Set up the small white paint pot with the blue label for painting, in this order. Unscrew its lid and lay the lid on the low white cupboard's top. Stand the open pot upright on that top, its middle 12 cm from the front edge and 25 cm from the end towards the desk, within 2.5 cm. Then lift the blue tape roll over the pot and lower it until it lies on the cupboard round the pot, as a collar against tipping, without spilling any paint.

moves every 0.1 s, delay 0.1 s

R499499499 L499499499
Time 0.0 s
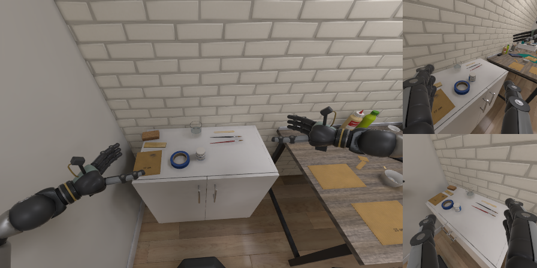C544 R582597354433538564570505571126t500425645i523574647m500574647r477574647e630605244 L437607324563519575577499436126t500576645i523426647m500426647r477426647e407632210

Ri500503499r500503499
Ri500511495r500511495
Ri500520489r500520489
Ri500519489r500519489
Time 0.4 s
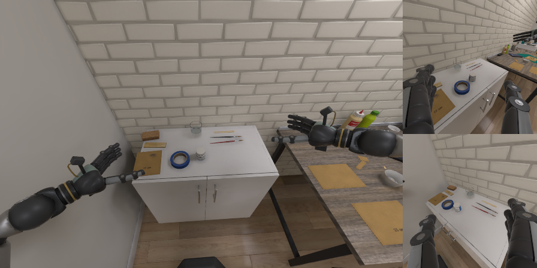C544 R582597354433538564570505571126t500425645i523584642m500574647r477584642e630605244 L437607324563519575577499436126t500576645i523426647m500426647r477426647e406632210

Ri500516489r500516489
Ri500511491r500511491
Ri500507494r500507494 L500500499
hold
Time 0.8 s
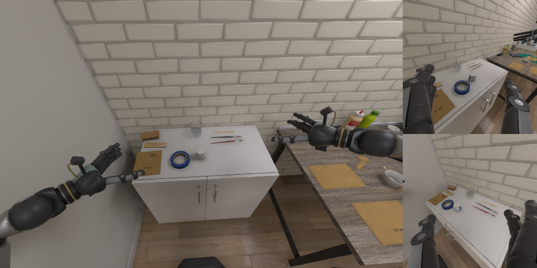C544 R582597354433538564570505571126t500424645i523600631m500574647r477600631e630605244 L437607324563519575577499436126t500576645i523426647m500426647r477426647e406632210

hold
R494505500t500504500m500496500 L506499503505503502500t500496500i500504500m500504500r500504500
R486513502501499501500t500507500m500493500 L518499510512508506500t500492500i500508500m500508500r500508500
R478522504502499502500t500510500m500491500 L529498519519513510500t500490500i500510500m500510500r500510500
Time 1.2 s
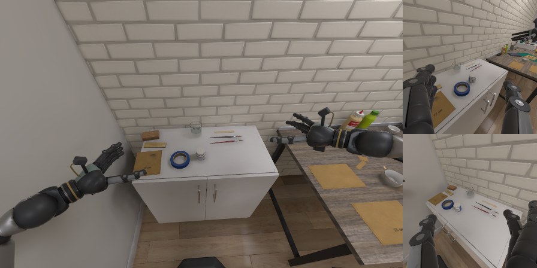C544 R579600355432537563570505572123t500428645i523602629m500569647r477602629e629607244 L441607327566515573573508432124t500572645i523431647m500431647r477431647e407633213

R472528507503499502500t500510500m500490500 L537497524524516512500t500490500i500510500m500510500r500510500
R468532507503498502500t500509500m500490500 L542497525528517514500t500491500i500510500m500510500r500510500
R466534506503498502500t500508499m500490499 L545496525530518514500t500493500i500510500m500510500r500510500
R467534506503499502500t500506499m500490499 L545495523531518514500t500494500i500511500m500511500r500511500
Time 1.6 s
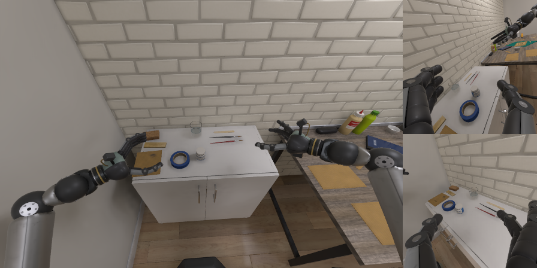C544 R566613358429533563568504574099t500439645i523602629m500557647r477602629e621616244 L459606337582503558549548428100t500561646i523443647m500443647r477443647e407634230

R466534506503499502500t500506500m500496500 L547494521533518513500t500494500i500511500m500511500r500511500e502497552
R466534507504499502500t500507500m500497500 L548494519534517512500t500493500i500504500m500504500r500504500e505494554
R466535507503499502500t500500501i500500501m500491501r500500501 L550494518536517512500t500492499i500504500m500504500r500504500
R467534507503498502500t500512501i500497503m500472498r500497503 L549495515538517512500t500496500i500500499m500500499r500500499
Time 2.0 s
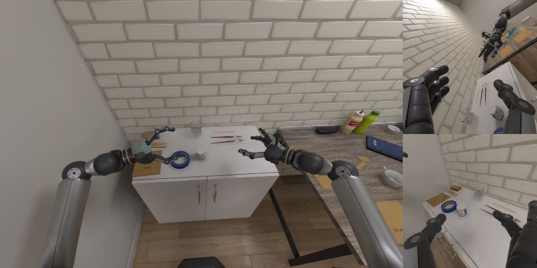C544 R553627361428528563566503575088t500445645i523602629m500551647r477602629e613623244 L478604345593497537524583449086t500555646i523452647m500452647r477452647e408633247

R466534507503498502500t500500499i500501500m500501500r500501500 L548496510542519512500t500494500i500506500m500506500r500506500
R466534507503499502500t500502499i500501499m500509500r500501499 L545499504544520511500t500501500i500501500m500501500r500501500e493468556
R467534507503499502500t500503499m500510500 L539503499544519510500t500498499e493464552
R466534506503499502500t500501500i500501499m500506500r500501499 L534506495545520509500t500494500i500502500m500502500r500502500
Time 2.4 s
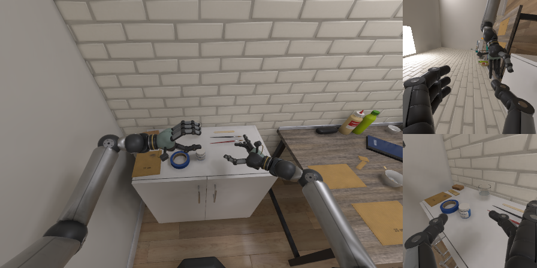C545 R538642365425523562564502577081t500448645i523601630m500547647r477601630e602630245 L499603348600498507501600505079t500551645i523455647m500455647r477455647e407623271

R466534507503499502500i500503497m500503500r500503497 L533508492545521508500t500483499i500508500m500508500r500508500
R467534509503499502500t500499500i500503497r500503497 L530510492545521507500t500499500i500499500m500499500r500499500
R469533511 L527511492544522506500t500502500
R472530513501500500500 L523513493542523505500t500506500e513451541
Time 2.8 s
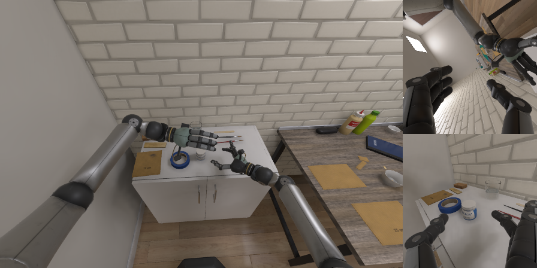C545 R524658369423518561562500578083t500449645i523601631m500550647r477601631e592635249 L513608345597514479504575566069t500543645i523457647m500457647r477457647e409607291

R475526515 L520515494541524504500e516449537
R480522514 L515517496541524504500e518447533
R486516511 L512518497539525504500e522448527
R490511507 L509519498537526504500e525448523
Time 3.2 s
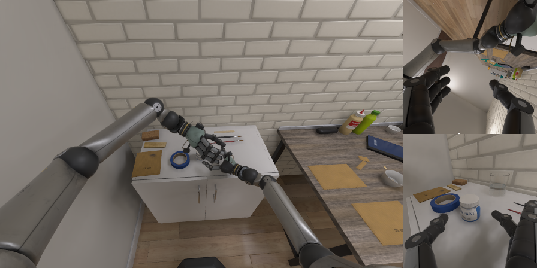C545 R513669375423517561562500578083t500449645i523600631m500550647r477600631e582636259 L521617342582541460535519592076t500547645i523454647m500454647r477454647e418581309

R494506502 L506520501537528505500e531449519
L501520504536529506500e534453514
L497520508535530506500
L494519512536534507500
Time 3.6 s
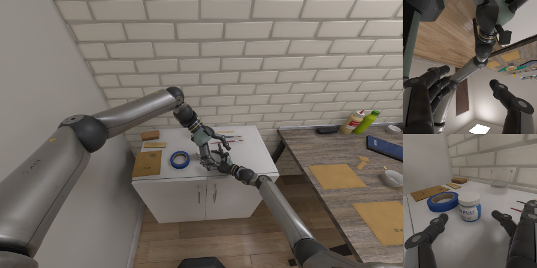C545 R512671376423518561562500578083t500449645i523600631m500550647r477600631e580636261 L522626344563565458567482572076t500547645i523454647m500454647r477454647e427565315

L490517517535535509500
L486514521533536511500
L480509526531538513500
L478503529529538515500
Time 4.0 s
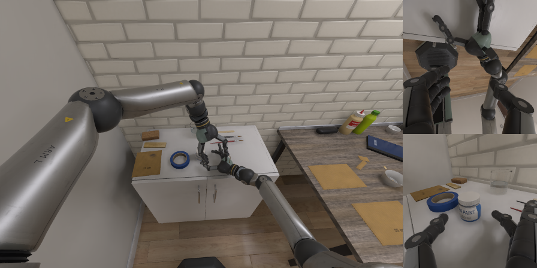C545 R512671376423518561562500578083t500449645i523600631m500550647r477600631e580636260 L514634355529592474596472505076t500548645i523454647m500454647r477454647e447545316

L476499530526536517500
L477498527522531516500e527483493
L484506517514520511500
L492515507507510505500
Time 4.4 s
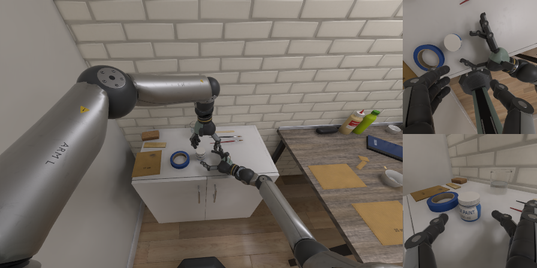C545 R512671376423518561562500578083t500449645i523600631m500550647r477600631e580636261 L505634367503600497591496459076t500548645i523454647m500454647r477454647e456536314

R499499500 L497512501
hold
hold
hold
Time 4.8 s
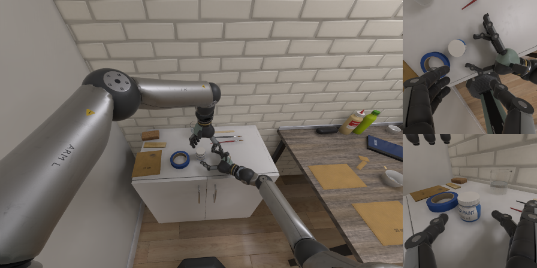C545 R512671376423518561562500578083t500449645i523600631m500550647r477600631e580636260 L505638368500600500589500455076t500548645i523454647m500454647r477454647e457537314

hold
L499499498500500500500
R498498499 L498499498
L498498497
L498498497
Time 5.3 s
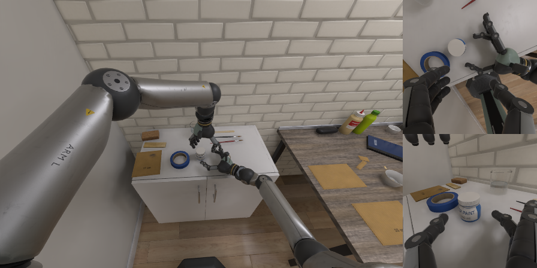C545 R512671376423518561562500578083t500449645i523600631m500550647r477600631e580636260 L504638368500600500589500455076t500548645i523454647m500454647r477454647e457537314

hold
hold
R493502504
R486504510t500503500i500502498m500499500r500502498
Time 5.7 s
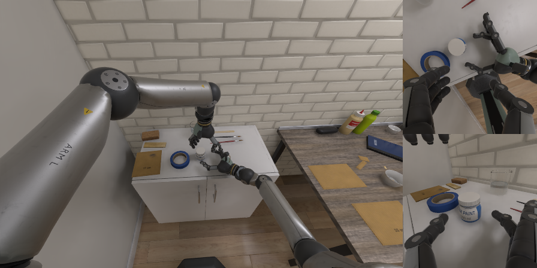C545 R511671377423518561562500578083t500449645i523600631m500550647r477600631e580636261 L504637367500600500589500455076t500548645i523454647m500454647r477454647e457537314

R483505513t500506500m500496500
R483504512t500505500
R485503510m500496500
R487502508m500496500
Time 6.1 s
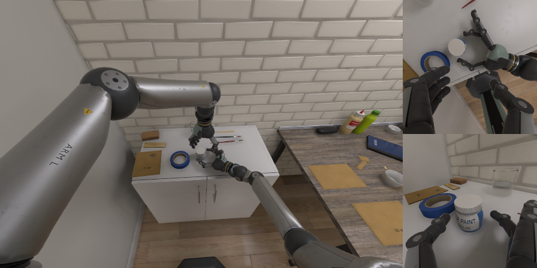C545 R504673383423517561562500578075t500453645i523599632m500546647r477599632e574634268 L504638367500600500589500455076t500548645i523454647m500454647r477454647e457537314

R492501505
Rt500502500
Rt500506500i500502498m500489499r500502498
Rt500499500i500503497m500499500r500503497
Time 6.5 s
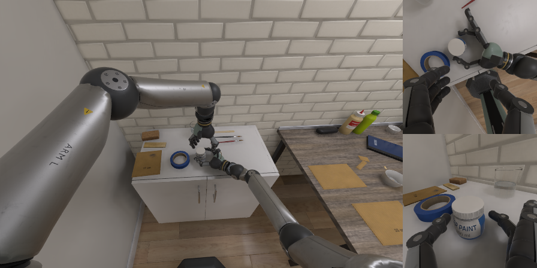C545 R502674384423518561562500578071t500454645i523599632m500543647r477599632e572634270 L504638367500600500589500455076t500548645i523454647m500454647r477454647e457537314

Rt500501500m500498500
Rt500504500m500497500
Rt500508500m500492500
Rt500511500m500490500
Rt500512500m500490500
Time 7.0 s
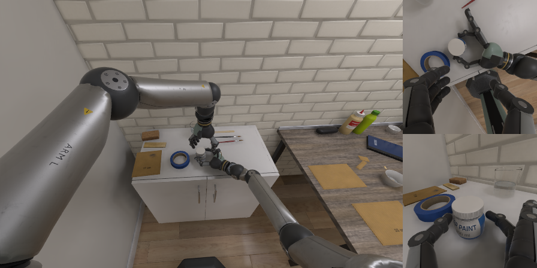C545 R502674384423518561562500578060t500459645i523599632m500536647r477599632e573634270 L504637367500600500589500455076t500548645i523454647m500454647r477454647e457537314

Rt500505499m500492498
Rt500517496i500501499m500471491r500501499
Rt500529491i500498502m500454480r500498502
Rt500534488i500495504m500451476r500495504
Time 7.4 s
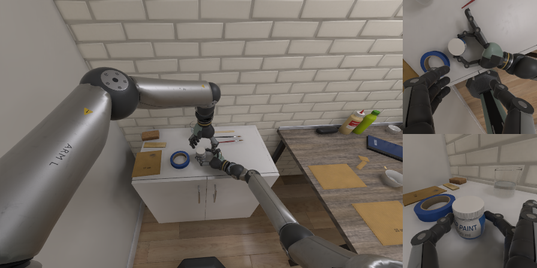C545 R502674384423518561562500578052t500463645i523599633m500533647r477599633e573634270 L504637367500600500589500455076t500548645i523454647m500454647r477454647e457537314

Rt500535487i500494504m500450475r500494504
Ri500494504r500494504
Rt500534488i500494504r500494504
Ri500493504r500493504
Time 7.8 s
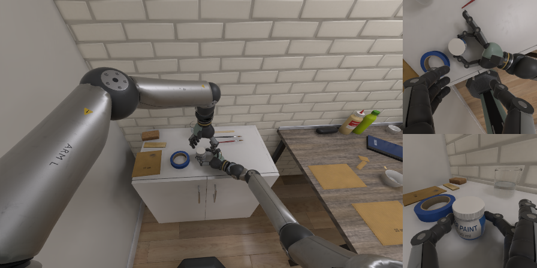C545 R502674384423518561562500578050t500465645i523591638m500533646r477591638e573634270 L504637367500600500589500455076t500548645i523454647m500454647r477454647e457537314

hold
R499498499i500495503r500495503
R499494498i500495503r500495503
R500490497
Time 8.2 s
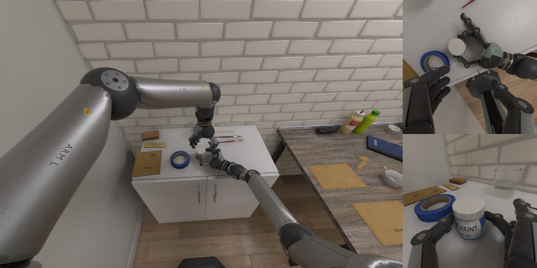C545 R502674384423518561562500578050t500465645i523585642m500533646r477585642e573634270 L504638367500600500589500455076t500548645i523454647m500454647r477454647e457537314

R501490490
R502494482
R504497474
R505498470 L499501498
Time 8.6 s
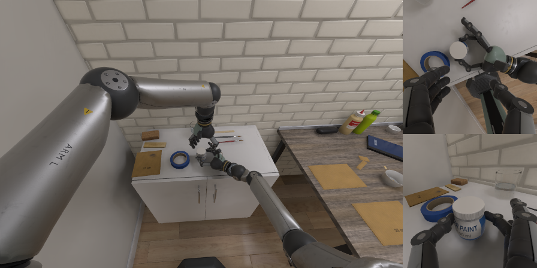C545 R503671380423518561562500578050t500465645i523581644m500533646r477581644e574636265 L504638367500600500589500455076t500548645i523454647m500454647r477454647e457537313

R505499471 L499513498
R504500476 L499527499
R503502483 L499537500
R501504490 L499540500
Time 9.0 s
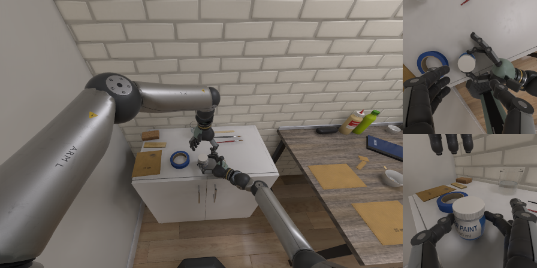C545 R505671369423518561562500578050t500465645i523581644m500533646r477581644e577638254 L504643367500600500589500455076t500548645i523454647m500454647r477454647e458541315

R500506496 L499534499
R499506498 L499525499e505524501
R499503499 L498513498e502518501
Re500499504 Le501509500
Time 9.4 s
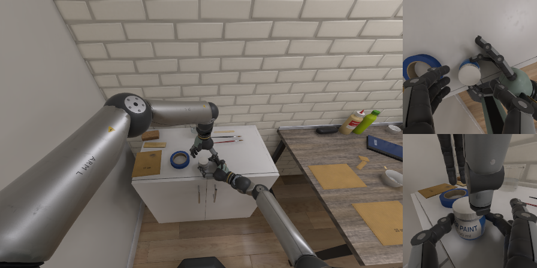C545 R506674366423518561562500578050t500465645i523581644m500533646r477581644e578639251 L504658367500600500589500455076t500548645i523454647m500454647r477454647e460552315

hold
hold
hold
hold
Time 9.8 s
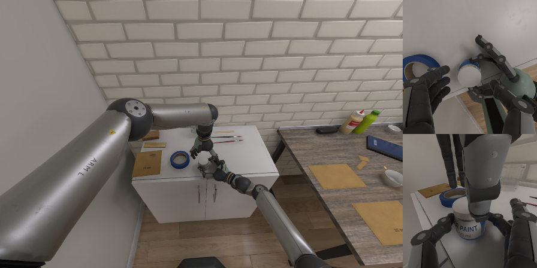C545 R506674367423518561562500578050t500465645i523581644m500533646r477581644e578638252 L504659367500600500589500455076t500548645i523454647m500454647r477454647e460554315

L499504497
L499509496t500498500i500502500m500502500r500502500
L499511497t500495500i500505500m500505500r500505500
L499510499
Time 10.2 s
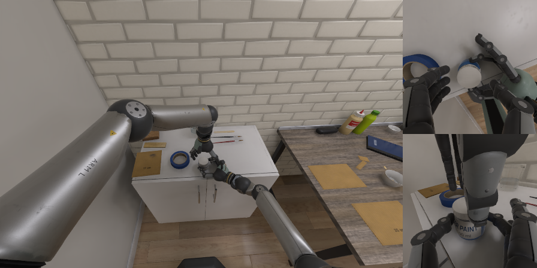C545 R506674367423518561562500578050t500465645i523581644m500533646r477581644e578638252 L504662367500600500589500455076t500547645i523454647m500454647r477454647e460555315

L499510498t500496500i500504500m500504500r500504500
L499509498t500492500i500504500m500504500r500504500
L499505499t500499500i500501500m500501500r500501500
Lt500495500i500503500m500503500r500503500
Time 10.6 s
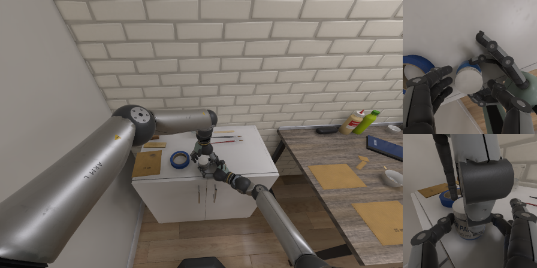C545 R506674367423518561562500578050t500465645i523581644m500533646r477581644e578638252 L504666366500600500589500455065t500542645i523460647m500460647r477460647e461558315

Lt500501500i500499500m500499500r500499500
Lt500499500i500502500m500502500r500502500
Lt500496500i500505500m500505500r500505500
Lt500492500i500508500m500508500r500508500
Lt500489500i500510500m500510500r500510500
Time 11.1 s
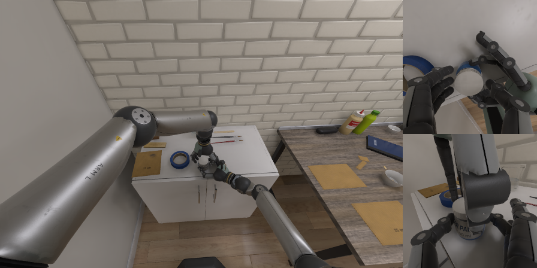C545 R506674367423518561562500578050t500465645i523581644m500533646r477581644e578638252 L504667367500600500589500455057t500538645i523463647m500463647r477463647e461559315

Lt500488500i500511500m500500499r500511500
Lt500498500i500500499m500501500r500500499
Lt500488497i500503499m500509499r500503499
Lt500477491i500509497m500517497r500509497
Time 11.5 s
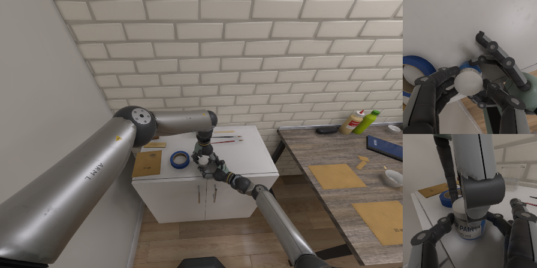C545 R506674367423518561562500578050t500465645i523581644m500533646r477581644e578638252 L504667367500600500589500455050t500532646i523472647m500464647r477472647e461559315

Lt500468486i500515496m500522495r500515496
Lm500523494
Lt500468487i500516496m500527494r500516496
Lt500469487m500527493
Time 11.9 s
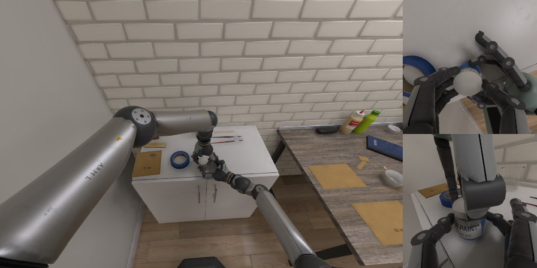C545 R505674367423518561562500578050t500465645i523581644m500533646r477581644e578638252 L504667366500600500589500454047t500529644i523473646m500464647r477474645e461559315

hold
L498499499500498500500r500515496
L498499499500489500500
L499499499500478500500
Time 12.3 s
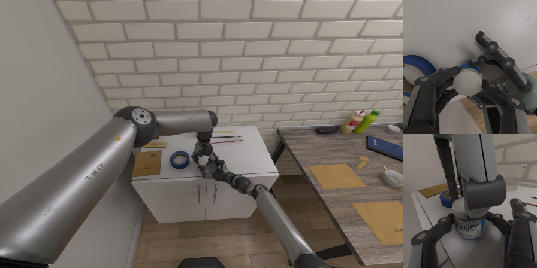C545 R505674367423518561562500578050t500465645i523581644m500533646r477581644e578638252 L504667367500600500590500457047t500529644i523474646m500465647r477474646e461559315

Rm500449474 L499498500500464500500
Rt500532489m500447472 L499498500500451500500
L499498500500445499500
L499498500500443499500
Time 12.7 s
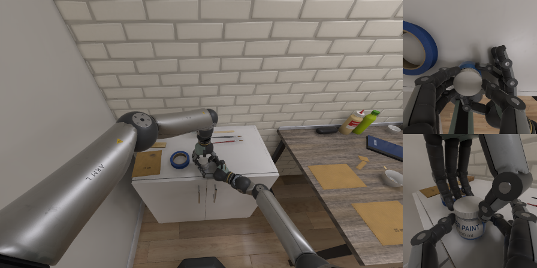C545 R505674366422518560561499579050t500466644i523581644m500534647r477581644e578638252 L504667367500600500597500524047t500529644i523474646m500465647r477474646e461564314

L498498500500444499500
Rm500448473 L498498500500445500500
L498498500501445500500
L498498499501445499500
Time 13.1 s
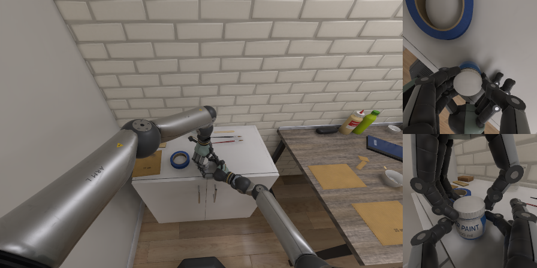C545 R505674366423518561562499579050t500466644i523581644m500534647r477581644e578638252 L504667368499600499557501582047t500529644i523474646m500465647r477474646e462568314

L497498499501445499500e498502501
L497498499500445499500e501497501
L498498499501445499500e499497502
L498498499501445500500
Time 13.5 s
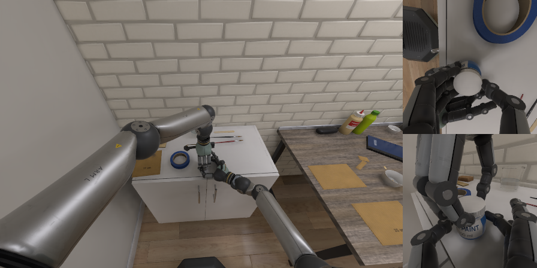C545 R505674367423517561562499578050t500466644i523581644m500534647r477581644e578638252 L503667368500600499469500595047t500529644i523474646m500465647r477474646e461569314

L497498498501445500500e498501500
L497498498501445499500e496498502
L497498498501445499500e496499502
L498498498500446500500e500501499
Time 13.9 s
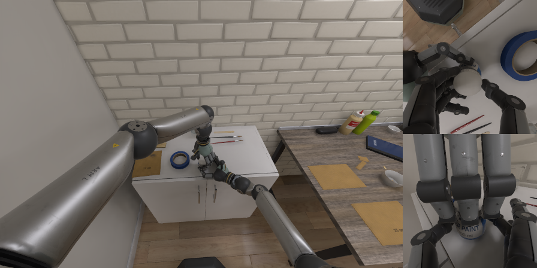C545 R505675367423517561562499578050t500466644i523581644m500534647r477581644e578639252 L503667367500600500414500551046t500529644i523474646m500465647r477474646e460569314

L498498497500445500500e501501500
L499498497500445500500e500500499
L499499497501445500500e499499499
L499498497501445500500e500499500
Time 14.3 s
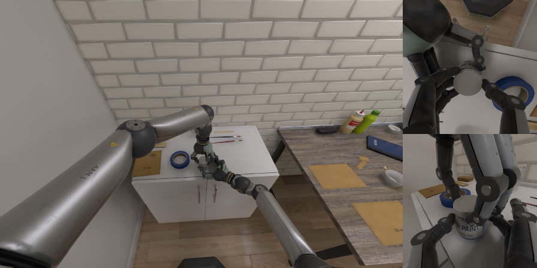C545 R505674367423517561562500578050t500466644i523581644m500534647r477581644e578638252 L503666367500600500404500473046t500529644i523474646m500465647r477474646e459568314

L499498498500444499500e501500500
Rt500531490m500447472 L499498498500445499500e501501500
L499498498500445500500e503500499
L500498498500447500500
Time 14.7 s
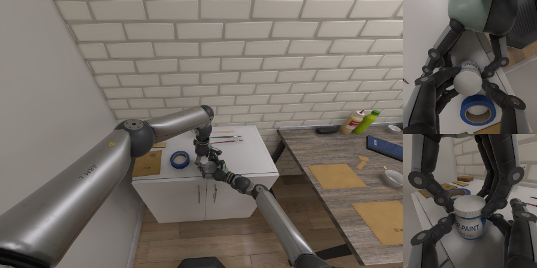C545 R505674367423517561562500578050t500466644i523581644m500534647r477581644e578638252 L503666366500600500454500411046t500529644i523474646m500465647r477474646e458568314

L500498498500455500500
L499499498500467500500
L499496498500482500500
L499493498
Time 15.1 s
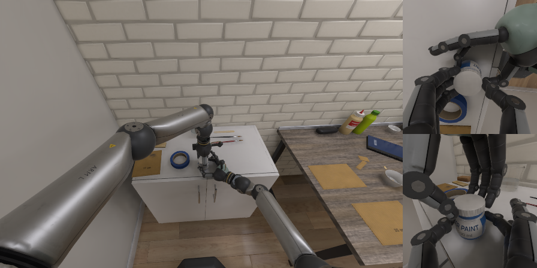C545 R505674367423518561562500578050t500466644i523581644m500533647r477581644e578638252 L504666366500600500512500401046t500529644i523474646m500465647r477475646e458570314

hold
hold
hold
hold
L499490499500503500500
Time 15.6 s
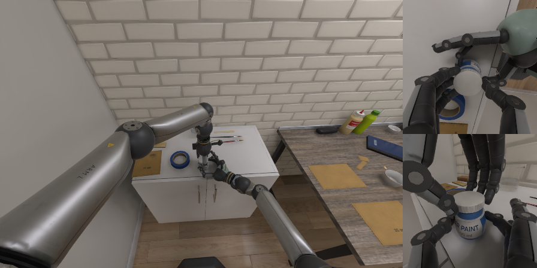C545 R506674367423518561562500578050t500465644i523581644m500533647r477581644e578638252 L504664366500600500514500401046t500529644i523474646m500465647r477475646e458570314

L499481499500506500500e497484502
R500495499 L499478498500511500500e496478503
R502490500 L499482498500517500500e498478502
R509488504 L499489499500525500500e502482501
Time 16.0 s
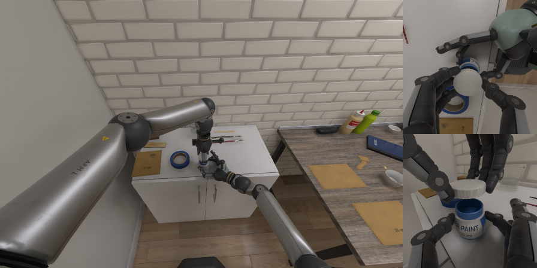C545 R506673367423518561562500578050t500465644i523581644m500533647r477581644e578638251 L504657366500600500501500400046t500529644i523474646m500465647r477475646e456564315

R518492507 L498496499500533500500e503488500
R527494512 L499500500500540500500e505492499
R532497515 L499502500500545500500
R535497517 L499501500500547500500
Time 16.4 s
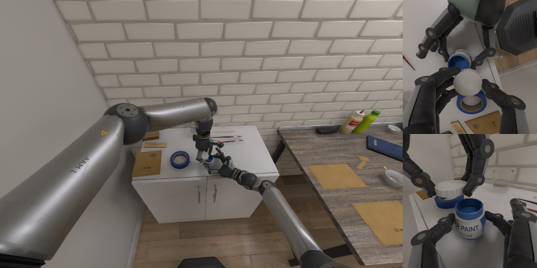C545 R515670371423518561562500578050t500465644i523581644m500533647r477581644e582637254 L504656367500600500451500413046t500529644i523474646m500465647r477475646e456557316

R536496517 L499501500500548500500
R535496516 L499501499500547500500
R536496516 L498502499500548500500
R535497515 L498501500501548500500
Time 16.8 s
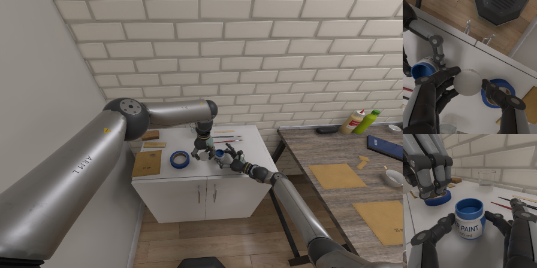C545 R530669378423518561562500578050t500465644i523581644m500533647r477581644e589633261 L503657367500600499406500467046t500529644i523474646m500465647r477475646e458554315

R531497514 L498502500501546500500e503501500
R525497512 L499504499500545500500t500469488i500516495e505507499
R518497508 L498509499500541500500e505513500
R509498503 L499520499500533500500e509523498
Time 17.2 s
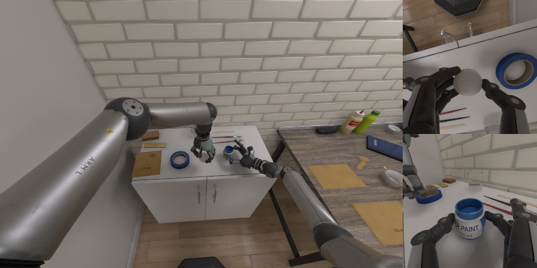C545 R544669385423517561562500578050t500465644i523581644m500533647r477581644e595627270 L503660367500600500408500540046t500529644i523474646m500465647r477475646e458555315

R502498500 L499530499501524500500e512530497
Re500500503 L499532498501516501500e514529495
L498525499501511500500e512524495
L499518499500507500500e512520494
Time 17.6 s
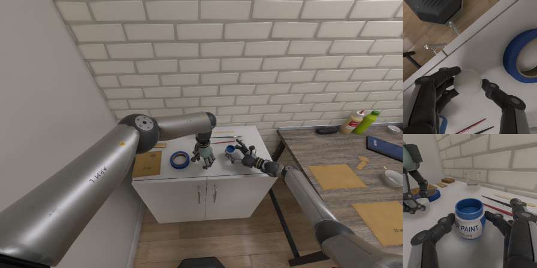C545 R545669385423518561562500578050t500465644i523581644m500533647r477581644e596626270 L503672368500600500422500563046t500529644i523474646m500465647r477475646e462563314

L499513499500504500500e511516494
L499511498e509514495
L499508498t500476493i500512497m500520496r500511497
Lt500492498i500504499m500507499r500504499
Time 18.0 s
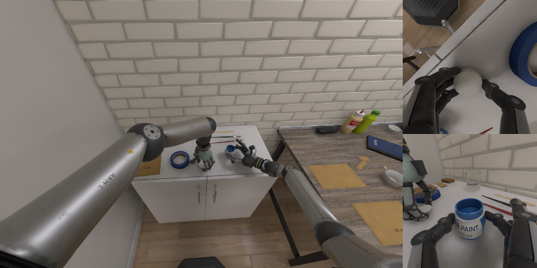C545 R545668385423518561562500578050t500465644i523581644m500533647r477581644e596626270 L503677368500600500426500567047t500529644i523474646m500465647r477475646e465570312

Lt500500499i500499500m500500501r500499500
L498501498t500500499m500499500
Li500499500m500498500r500499500
Lt500499500i500499500r500499500
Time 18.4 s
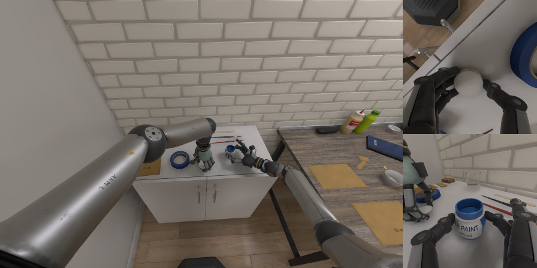C545 R545669385423518561562500578050t500465644i523581644m500533647r477581644e596626270 L503678368500600500426500567050t500532644i523473646m500464646r477473646e465571312

Lt500501500i500497500m500496500r500496500
Lt500506500i500490500m500492500r500489500
Lt500510500i500488500m500488500r500487500
Li500488501m500488501r500492501
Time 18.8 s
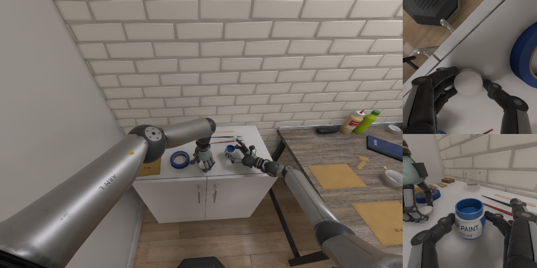C545 R545668385423518561562500578050t500465644i523581644m500533647r477581644e596626270 L503678368500600500426500567056t500535644i523468646m500461646r477467646e465571312

Lt500504501i500490501m500490501r500496501
Lr500498501
Li500495500m500495500
Lm500497500
Li500498500m500499500r500498500
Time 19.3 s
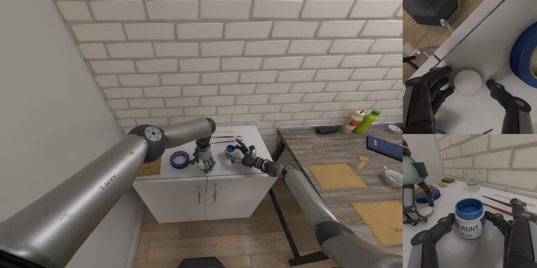C545 R545668385423518561562500578050t500465644i523581644m500533647r477581644e596626270 L503678368500600500426501567073t500541645i523456646m500451647r477462647e465571312

Li500500501
Li500499500m500499500r500498500
R500499499 L499499497t500504500m500506500r500495500
R499502499 L499492497i500499500m500507500r500495500
R499506499 L498483498501501500500m500507500r500495500
R499508499 L496476499502504500500i500501500m500503500r500499500
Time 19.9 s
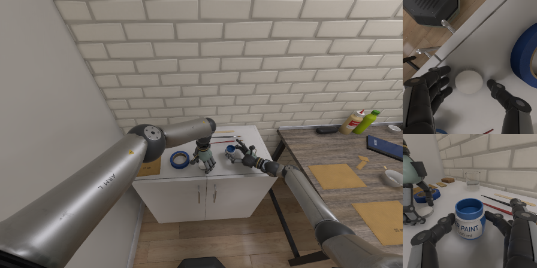C545 R545669385423518561562500578050t500465644i523581644m500533647r477581644e595626270 L503677367500600499426501567071t500543645i523456646m500455647r477458647e464570312

R499507499 L494475498502509500500t500503500i500499500m500499500r500499500
R499507498 L490478499505520500500t500506500i500496500m500494500r500496500
R499506498t500524494m500458482 L486484501508531501500t500509500i500492500m500491500r500492500
R499503499t500508499m500484497 L482490502510538502500t500511500i500490500m500489500r500490500
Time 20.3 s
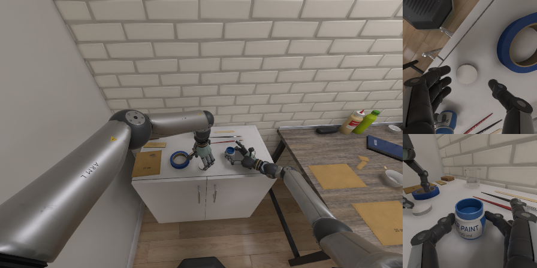C545 R545673385423517561562500578050t500465644i523581644m500533647r477581644e595626272 L501667368501600504438497578073t500546645i523455646m500456647r477455647e455560315

Rt500499500m500500501 L480494502511542503500t500512500i500489500m500489500r500489500
Rm500501500 L478496502512544505500t500512500i500489500m500489500r500489500e470484501
L478497502513544507500t500514500i500489500m500489500r500488500e468495500
Rt500500499m500500499 L479497502513544509500t500512500i500489500m500489500r500489500e462504498
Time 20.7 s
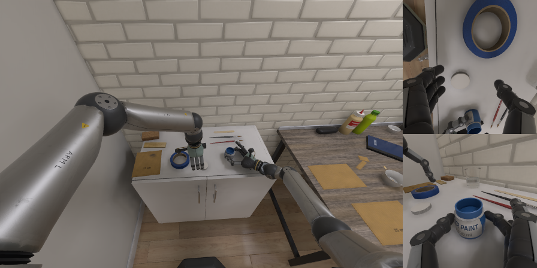C545 R545674385423517561562500578055t500463645i523581644m500535647r477581644e594626273 L493665370503598519494481598099t500559646i523442647m500442647r477442647e442551317

Rt500498500m500502500 L479497502513543510500t500509500i500489500m500489500r500490500e461510497
Rt500494500i500507496m500506500r500505497 L479496503514542512500t500506500i500491500m500491500r500492500e470502497
R500499498t500489500i500512493m500510499r500514491 L479497503514542515500t500506499e474499495
R506497493t500488500i500516489m500511499r500516490 L479497502515542517500r500498500e472504495
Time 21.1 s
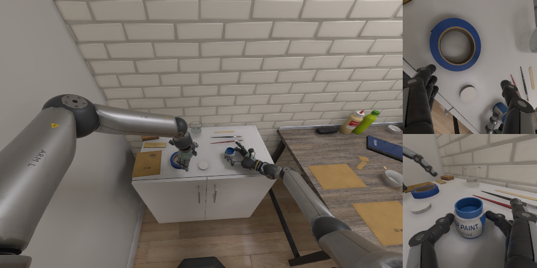C545 R545674385423518561562500578059t500461644i523582644m500538647r477582644e595626273 L485664371507593536557467576126t500571646i523428647m500427647r477428647e427551315

R513495488t500488501i500513490m500511500r500513491 L479498502515540518500e469509493
R518492484t500492500r500512490 L479498502515540519500e468510492
R521490481499500499500i500506495r500507494 L480498502515538520500e470511489
R523486480497502496500t500498500i500504497 L482503502514532519500e474514491
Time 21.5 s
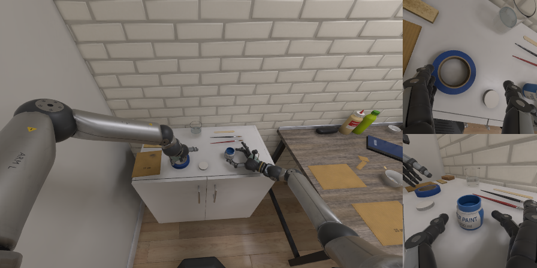C545 R551672380423518561562500578086t500447645i523599632m500551647r477601631e600626266 L475663374510585552597480513126t500575645i523426647m500426647r477426647e410554311

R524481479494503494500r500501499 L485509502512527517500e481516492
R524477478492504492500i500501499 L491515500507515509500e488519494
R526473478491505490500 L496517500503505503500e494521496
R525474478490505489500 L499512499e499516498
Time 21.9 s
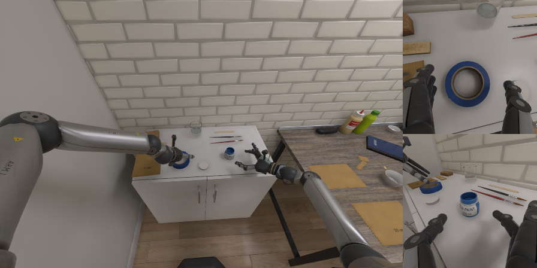C545 R562665371429532563567501575088t500446645i523602630m500552647r477603629e609625251 L470667375512579560598500480126t500576645i523426647m500426647r477426647e405562308

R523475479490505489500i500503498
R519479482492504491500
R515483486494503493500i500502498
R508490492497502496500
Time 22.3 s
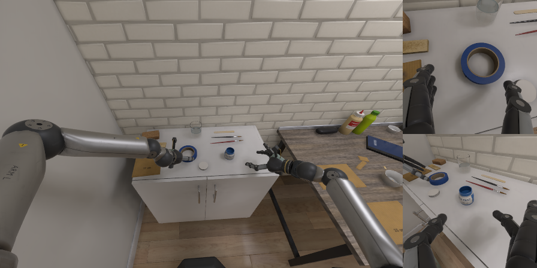C545 R572655363440550562572500569088t500446645i523602629m500552647r477603629e617619244 L470669375512579560598500480126t500576645i523426647m500426647r477426647e404564308

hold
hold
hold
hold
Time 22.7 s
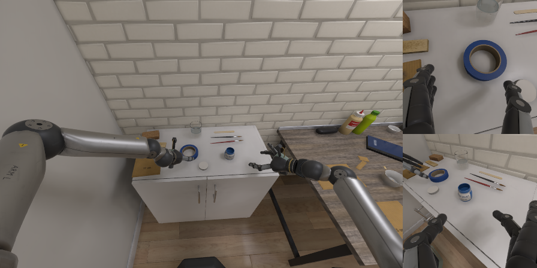C545 R574654362442553562573500569088t500446645i523603629m500552647r477603629e618619243 L470669375512579560598500480126t500576645i523426647m500426647r477426647e404563308

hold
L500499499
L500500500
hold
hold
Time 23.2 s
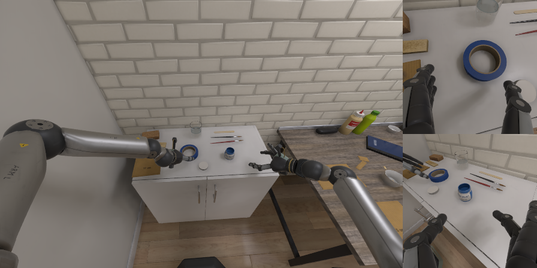C545 R574654362442553562573500569088t500446645i523603629m500552647r477603629e618619243 L470670375512579560598500480126t500576645i523426647m500426647r477426647e405564308

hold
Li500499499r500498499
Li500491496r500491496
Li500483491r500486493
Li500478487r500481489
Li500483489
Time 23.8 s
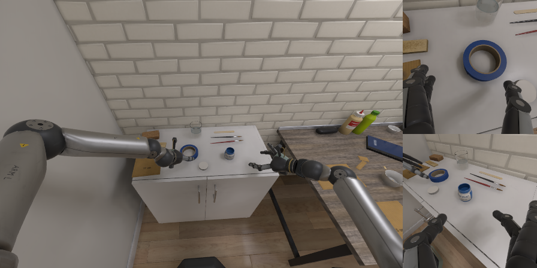C545 R574654362442553562573500569088t500446645i523603629m500552647r477603629e618619243 L470670375512579560598500480126t500576645i523410639m500426647r477413640e405564308

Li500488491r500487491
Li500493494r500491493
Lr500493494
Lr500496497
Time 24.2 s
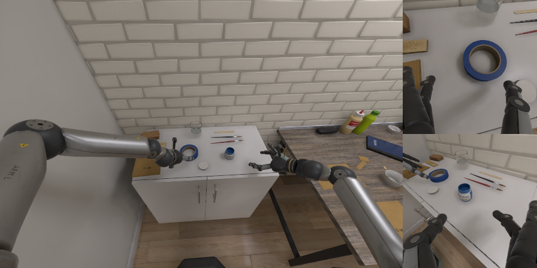C545 R574654362442553562573500569088t500446645i523603629m500552647r477603629e618619243 L470670375512579560598500480126t500576645i523399630m500426647r477400631e405564308

L503498503
L509498510
L516498516
R500499499 L520497521
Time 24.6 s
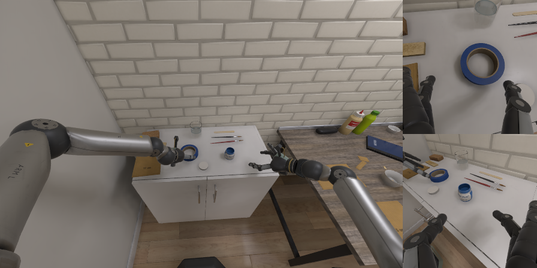C545 R574654362442553562573499569088t500446645i523603629m500552647r477603629e618619243 L473669378512579560598500480126t500575645i523397629m500426647r477397629e407564309

L520497521
L516500517
L511501510
hold
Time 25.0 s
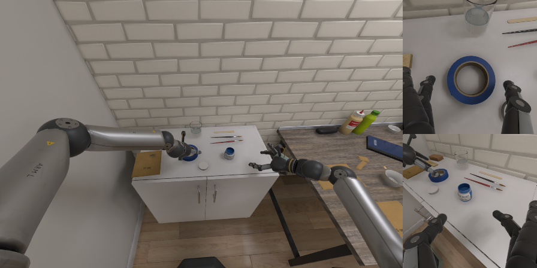C545 R574654362442553562573500569088t500446645i523603629m500552647r477603629e618619243 L481669387512579560598500480126t500575645i523397629m500426647r477397629e418566313

L499499500
hold
hold
hold
L500503501
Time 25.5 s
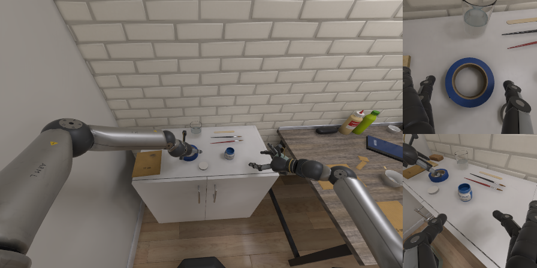C545 R574654362442553562573499569088t500446645i523603629m500552647r477603629e618619243 L481669387512579560598500480126t500575645i523397629m500426647r477397629e418567313

L499507503
L499510502
L499510502t500498500m500502499
L500510501m500502500
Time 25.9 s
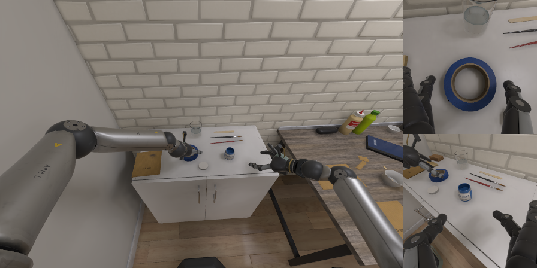C545 R574654362442553562573500569088t500446645i523603629m500552647r477603629e618619243 L481673389512579560598500480126t500575645i523397629m500426647r477397629e420569313

L499509500t500494503i500502502m500510503r500501501
L499504499t500499500i500500501m500501500r500501500
Lt500498501m500503501
Lt500491502i500502502m500513503r500502502
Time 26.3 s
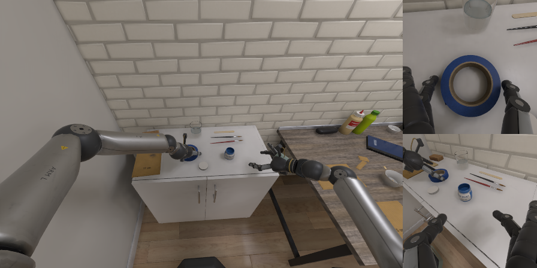C545 R574654362442553562573500569088t500446645i523603629m500552647r477603629e618619243 L481676389512579560598500480122t500572646i523398629m500432648r477398630e421571313

Lt500500499i500500499m500499499r500497497
Lt500498499i500499499m500500498
Lt500497498m500500497
Lt500492499m500506498r500497497
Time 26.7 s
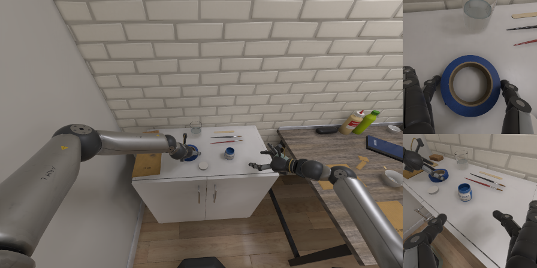C545 R574654362442553562573500569088t500446645i523603629m500552647r477603629e618619243 L481676389512579560598500480116t500569646i523400632m500435648r477401632e421571313

Lt500497500m500503500
Lt500489501i500501500m500516502r500499499
Lt500482502i500504503m500528502r500502502
Lt500479501i500506505m500532500r500505504
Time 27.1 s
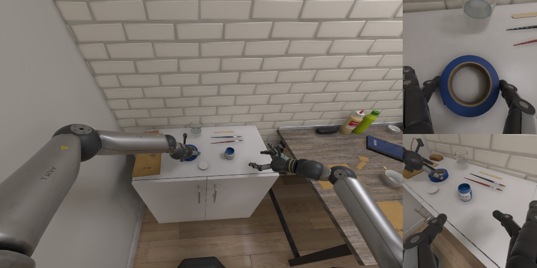C545 R574654362442553562573500569088t500446645i523603629m500552647r477603629e618619243 L481676389512579560598500480105t500563646i523400632m500440647r477402633e421571313

Lt500478501i500505504m500532499r500506504
Li500504502r500506504
Li500503502r500506504
Li500503502m500533499r500507504
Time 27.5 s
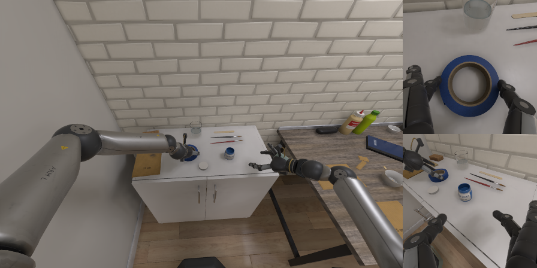C545 R574654362442553562573500569088t500446645i523603629m500552647r477603629e618619243 L481676389512579560598500480102t500561646i523409638m500441648r477409638e421571313

Li500506503r500506504
L499495499i500504503r500505503
L499488499i500504502r500504502
L502478499
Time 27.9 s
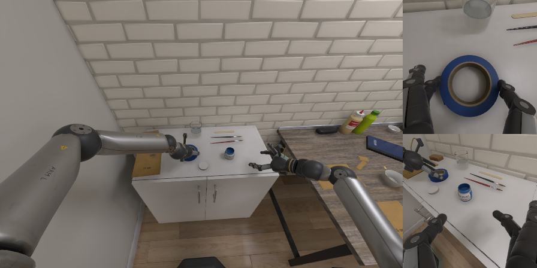C545 R574654362442553562573500569088t500446645i523603629m500552647r477603629e618619243 L481676389512579560598500480102t500561646i523414642m500441648r477415642e421571313

L506471498i500501500
L512467498t500480501i500502501r500502501
L519463497i500503502r500502501
L529467496500503500500
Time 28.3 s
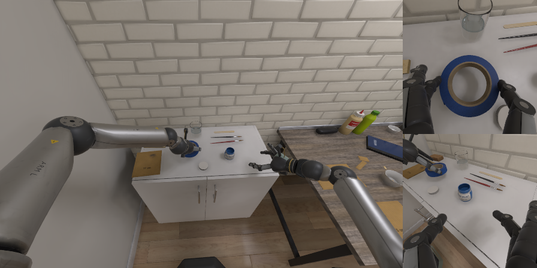C545 R574654362442553562573499569088t500446645i523603629m500552647r477603629e618619243 L485663389512579560598500480102t500561646i523417643m500441647r477419644e421562314

L538478495500507500500
L545488495500509500500i500500499r500502500
L546495495500510500500
L547497495500511500500t500479501i500500499m500532499r500502501
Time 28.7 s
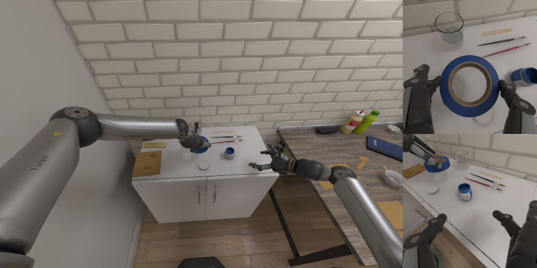C545 R574654362442553562573500569088t500446645i523603629m500552647r477603629e618619243 L500655387517579559596500472102t500561645i523419644m500441647r477421645e427560316

L546498494500512500500i500503501
L547498494500512500500
L546498494500511500500
L543498495500510500500
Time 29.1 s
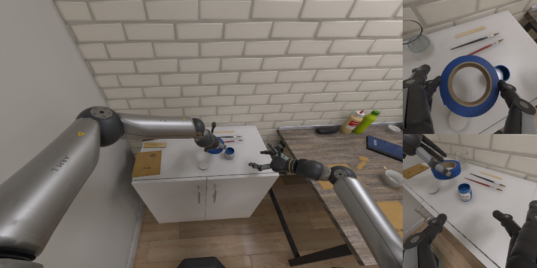C545 R573654362442553562573500569088t500446645i523603629m500552647r477603629e618619243 L521655386527579555590500456102t500561645i523421644m500441647r477422645e441561317

L539500496500508499500
L531502496501506499500
L522505496
L512504497
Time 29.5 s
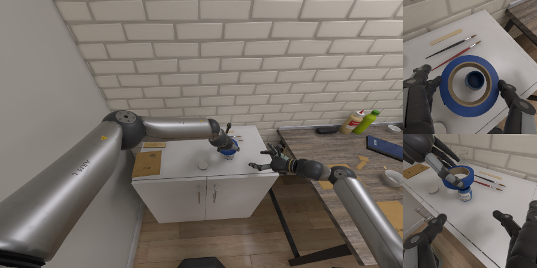C545 R573654362442553562573500569088t500446645i523603629m500552647r477603629e617619243 L539656384534579551583500445102t500561645i523422645m500441647r477423646e455564315

L505501498500500500500
hold
hold
hold
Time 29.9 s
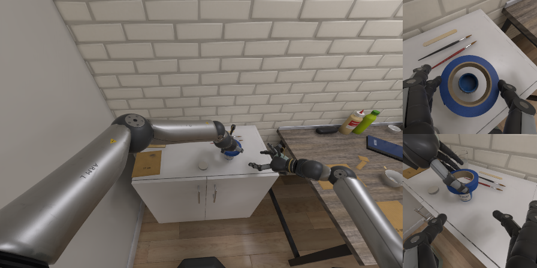C545 R573654362442553562573500569088t500446645i523603629m500552647r477603629e618619243 L542657384534579551583500445102t500561645i523422645m500441647r477423646e457564315

L499507501
L500515502
L500521501
L499522500
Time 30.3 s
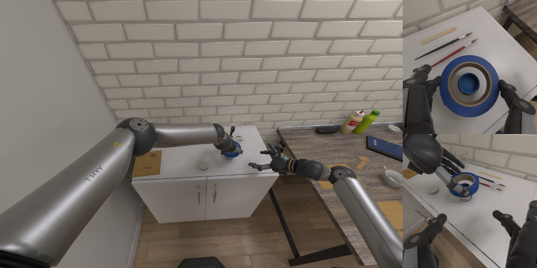C545 R573654362442553562573500569088t500446645i523603629m500552647r477603629e618619243 L542663385534579551583500445102t500561645i523422645m500441647r477423646e459569314

L499523499
L498521499
L499517498
L499513498
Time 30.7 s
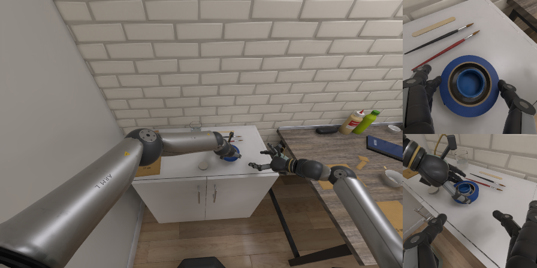C545 R573654362442553562573500569088t500446645i523603629m500552647r477603629e618619243 L542672385534579551583500445102t500561645i523422645m500441647r477423646e463575312

L499510499
L499508499t500484502m500524501
Lt500495501m500508501
Lt500501500m500499500
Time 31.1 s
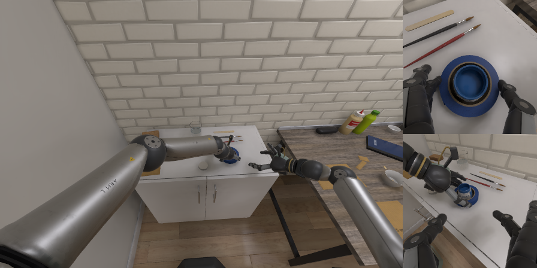C545 R573654362442553562573500569088t500446645i523603629m500552647r477603629e618619243 L542676385534579551583500445103t500561646i523422645m500441647r477422645e464578311

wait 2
Lt500501500m500500501
Lt500503501m500498501
Lt500508500i500492496m500492500r500495497
Lt500508500i500486493m500491499r500483490
Li500486492r500482489
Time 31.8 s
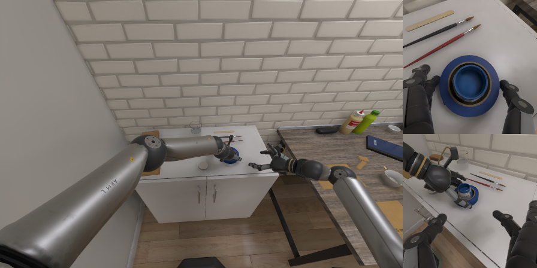C545 R573654362442553562573500569088t500446645i523603629m500552647r477603629e618619243 L542676385534579551583500445117t500568646i523418643m500434648r477420644e464578311

Li500487491r500486491
Li500489492r500490492
Li500491493r500493494
Lr500495496
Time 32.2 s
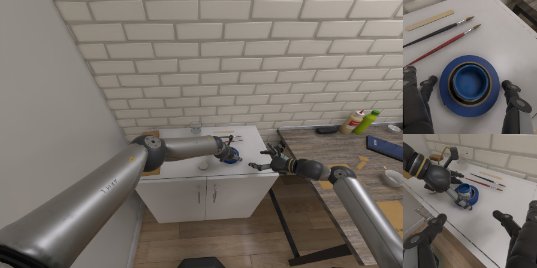C545 R573654362442553562573500569088t500446645i523603629m500552647r477603629e618619243 L542676385534579551583500445126t500572645i523400631m500429647r477400631e464578311

hold
L499498498t500502500i500499499m500497500
L498490497t500503500
L497480497
L496472496
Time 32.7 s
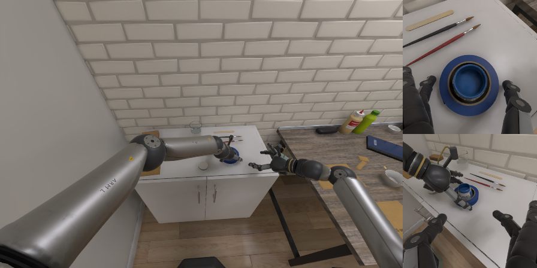C545 R573654362442553562573500569088t500446645i523603629m500552647r477603629e617619243 L542674384534579551583500445126t500575645i523398630m500426647r477398629e462575312

L495470493
L493466489
L491462485
L488458482
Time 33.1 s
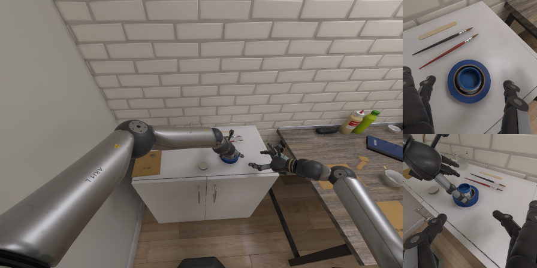C545 R573654362442553562573500569088t500446645i523603629m500552647r477603629e618619243 L540660381534579552583500445126t500575645i523398629m500426647r477398629e453564316

L487458481
L489462484
L491470487
L495484492
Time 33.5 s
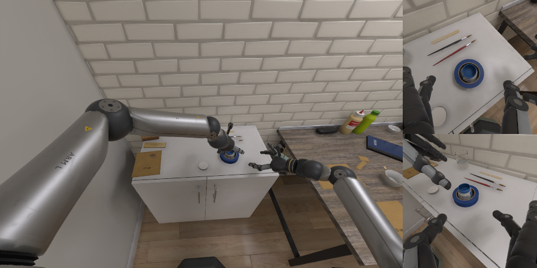C545 R573654362442553562573500569088t500446645i523603629m500552647r477603629e618619243 L536645375534579552583500445126t500575645i523398629m500426647r477398629e446554317

L498494497
hold
hold
hold
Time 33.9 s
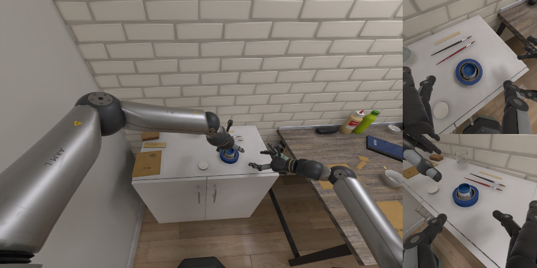C545 R573654362442553562573500569088t500446645i523603629m500552647r477603629e618619243 L535641373534579551583500445126t500575645i523398629m500426647r477398629e444551317

hold
hold
hold
hold
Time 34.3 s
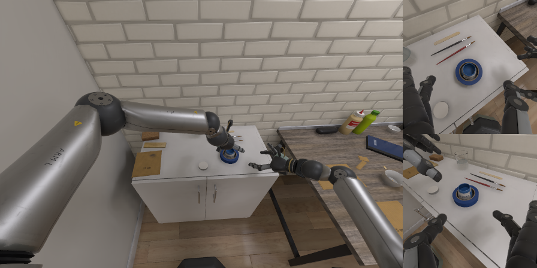C545 R573654362442553562573499569088t500446645i523603629m500552647r477603629e618619243 L535641373534579551583500445126t500575645i523398629m500426647r477398629e444551317

hold
hold
hold
hold
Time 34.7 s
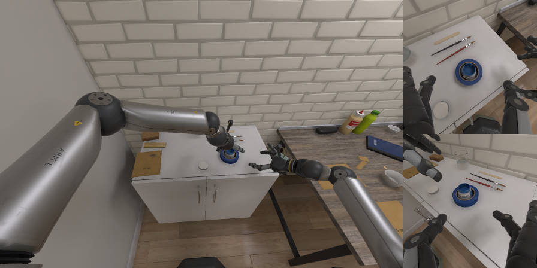C545 R573654362442553562573500569088t500446645i523603629m500552647r477603629e618619243 L535641373534579551583500445126t500575645i523398629m500426647r477398629e444551317

done
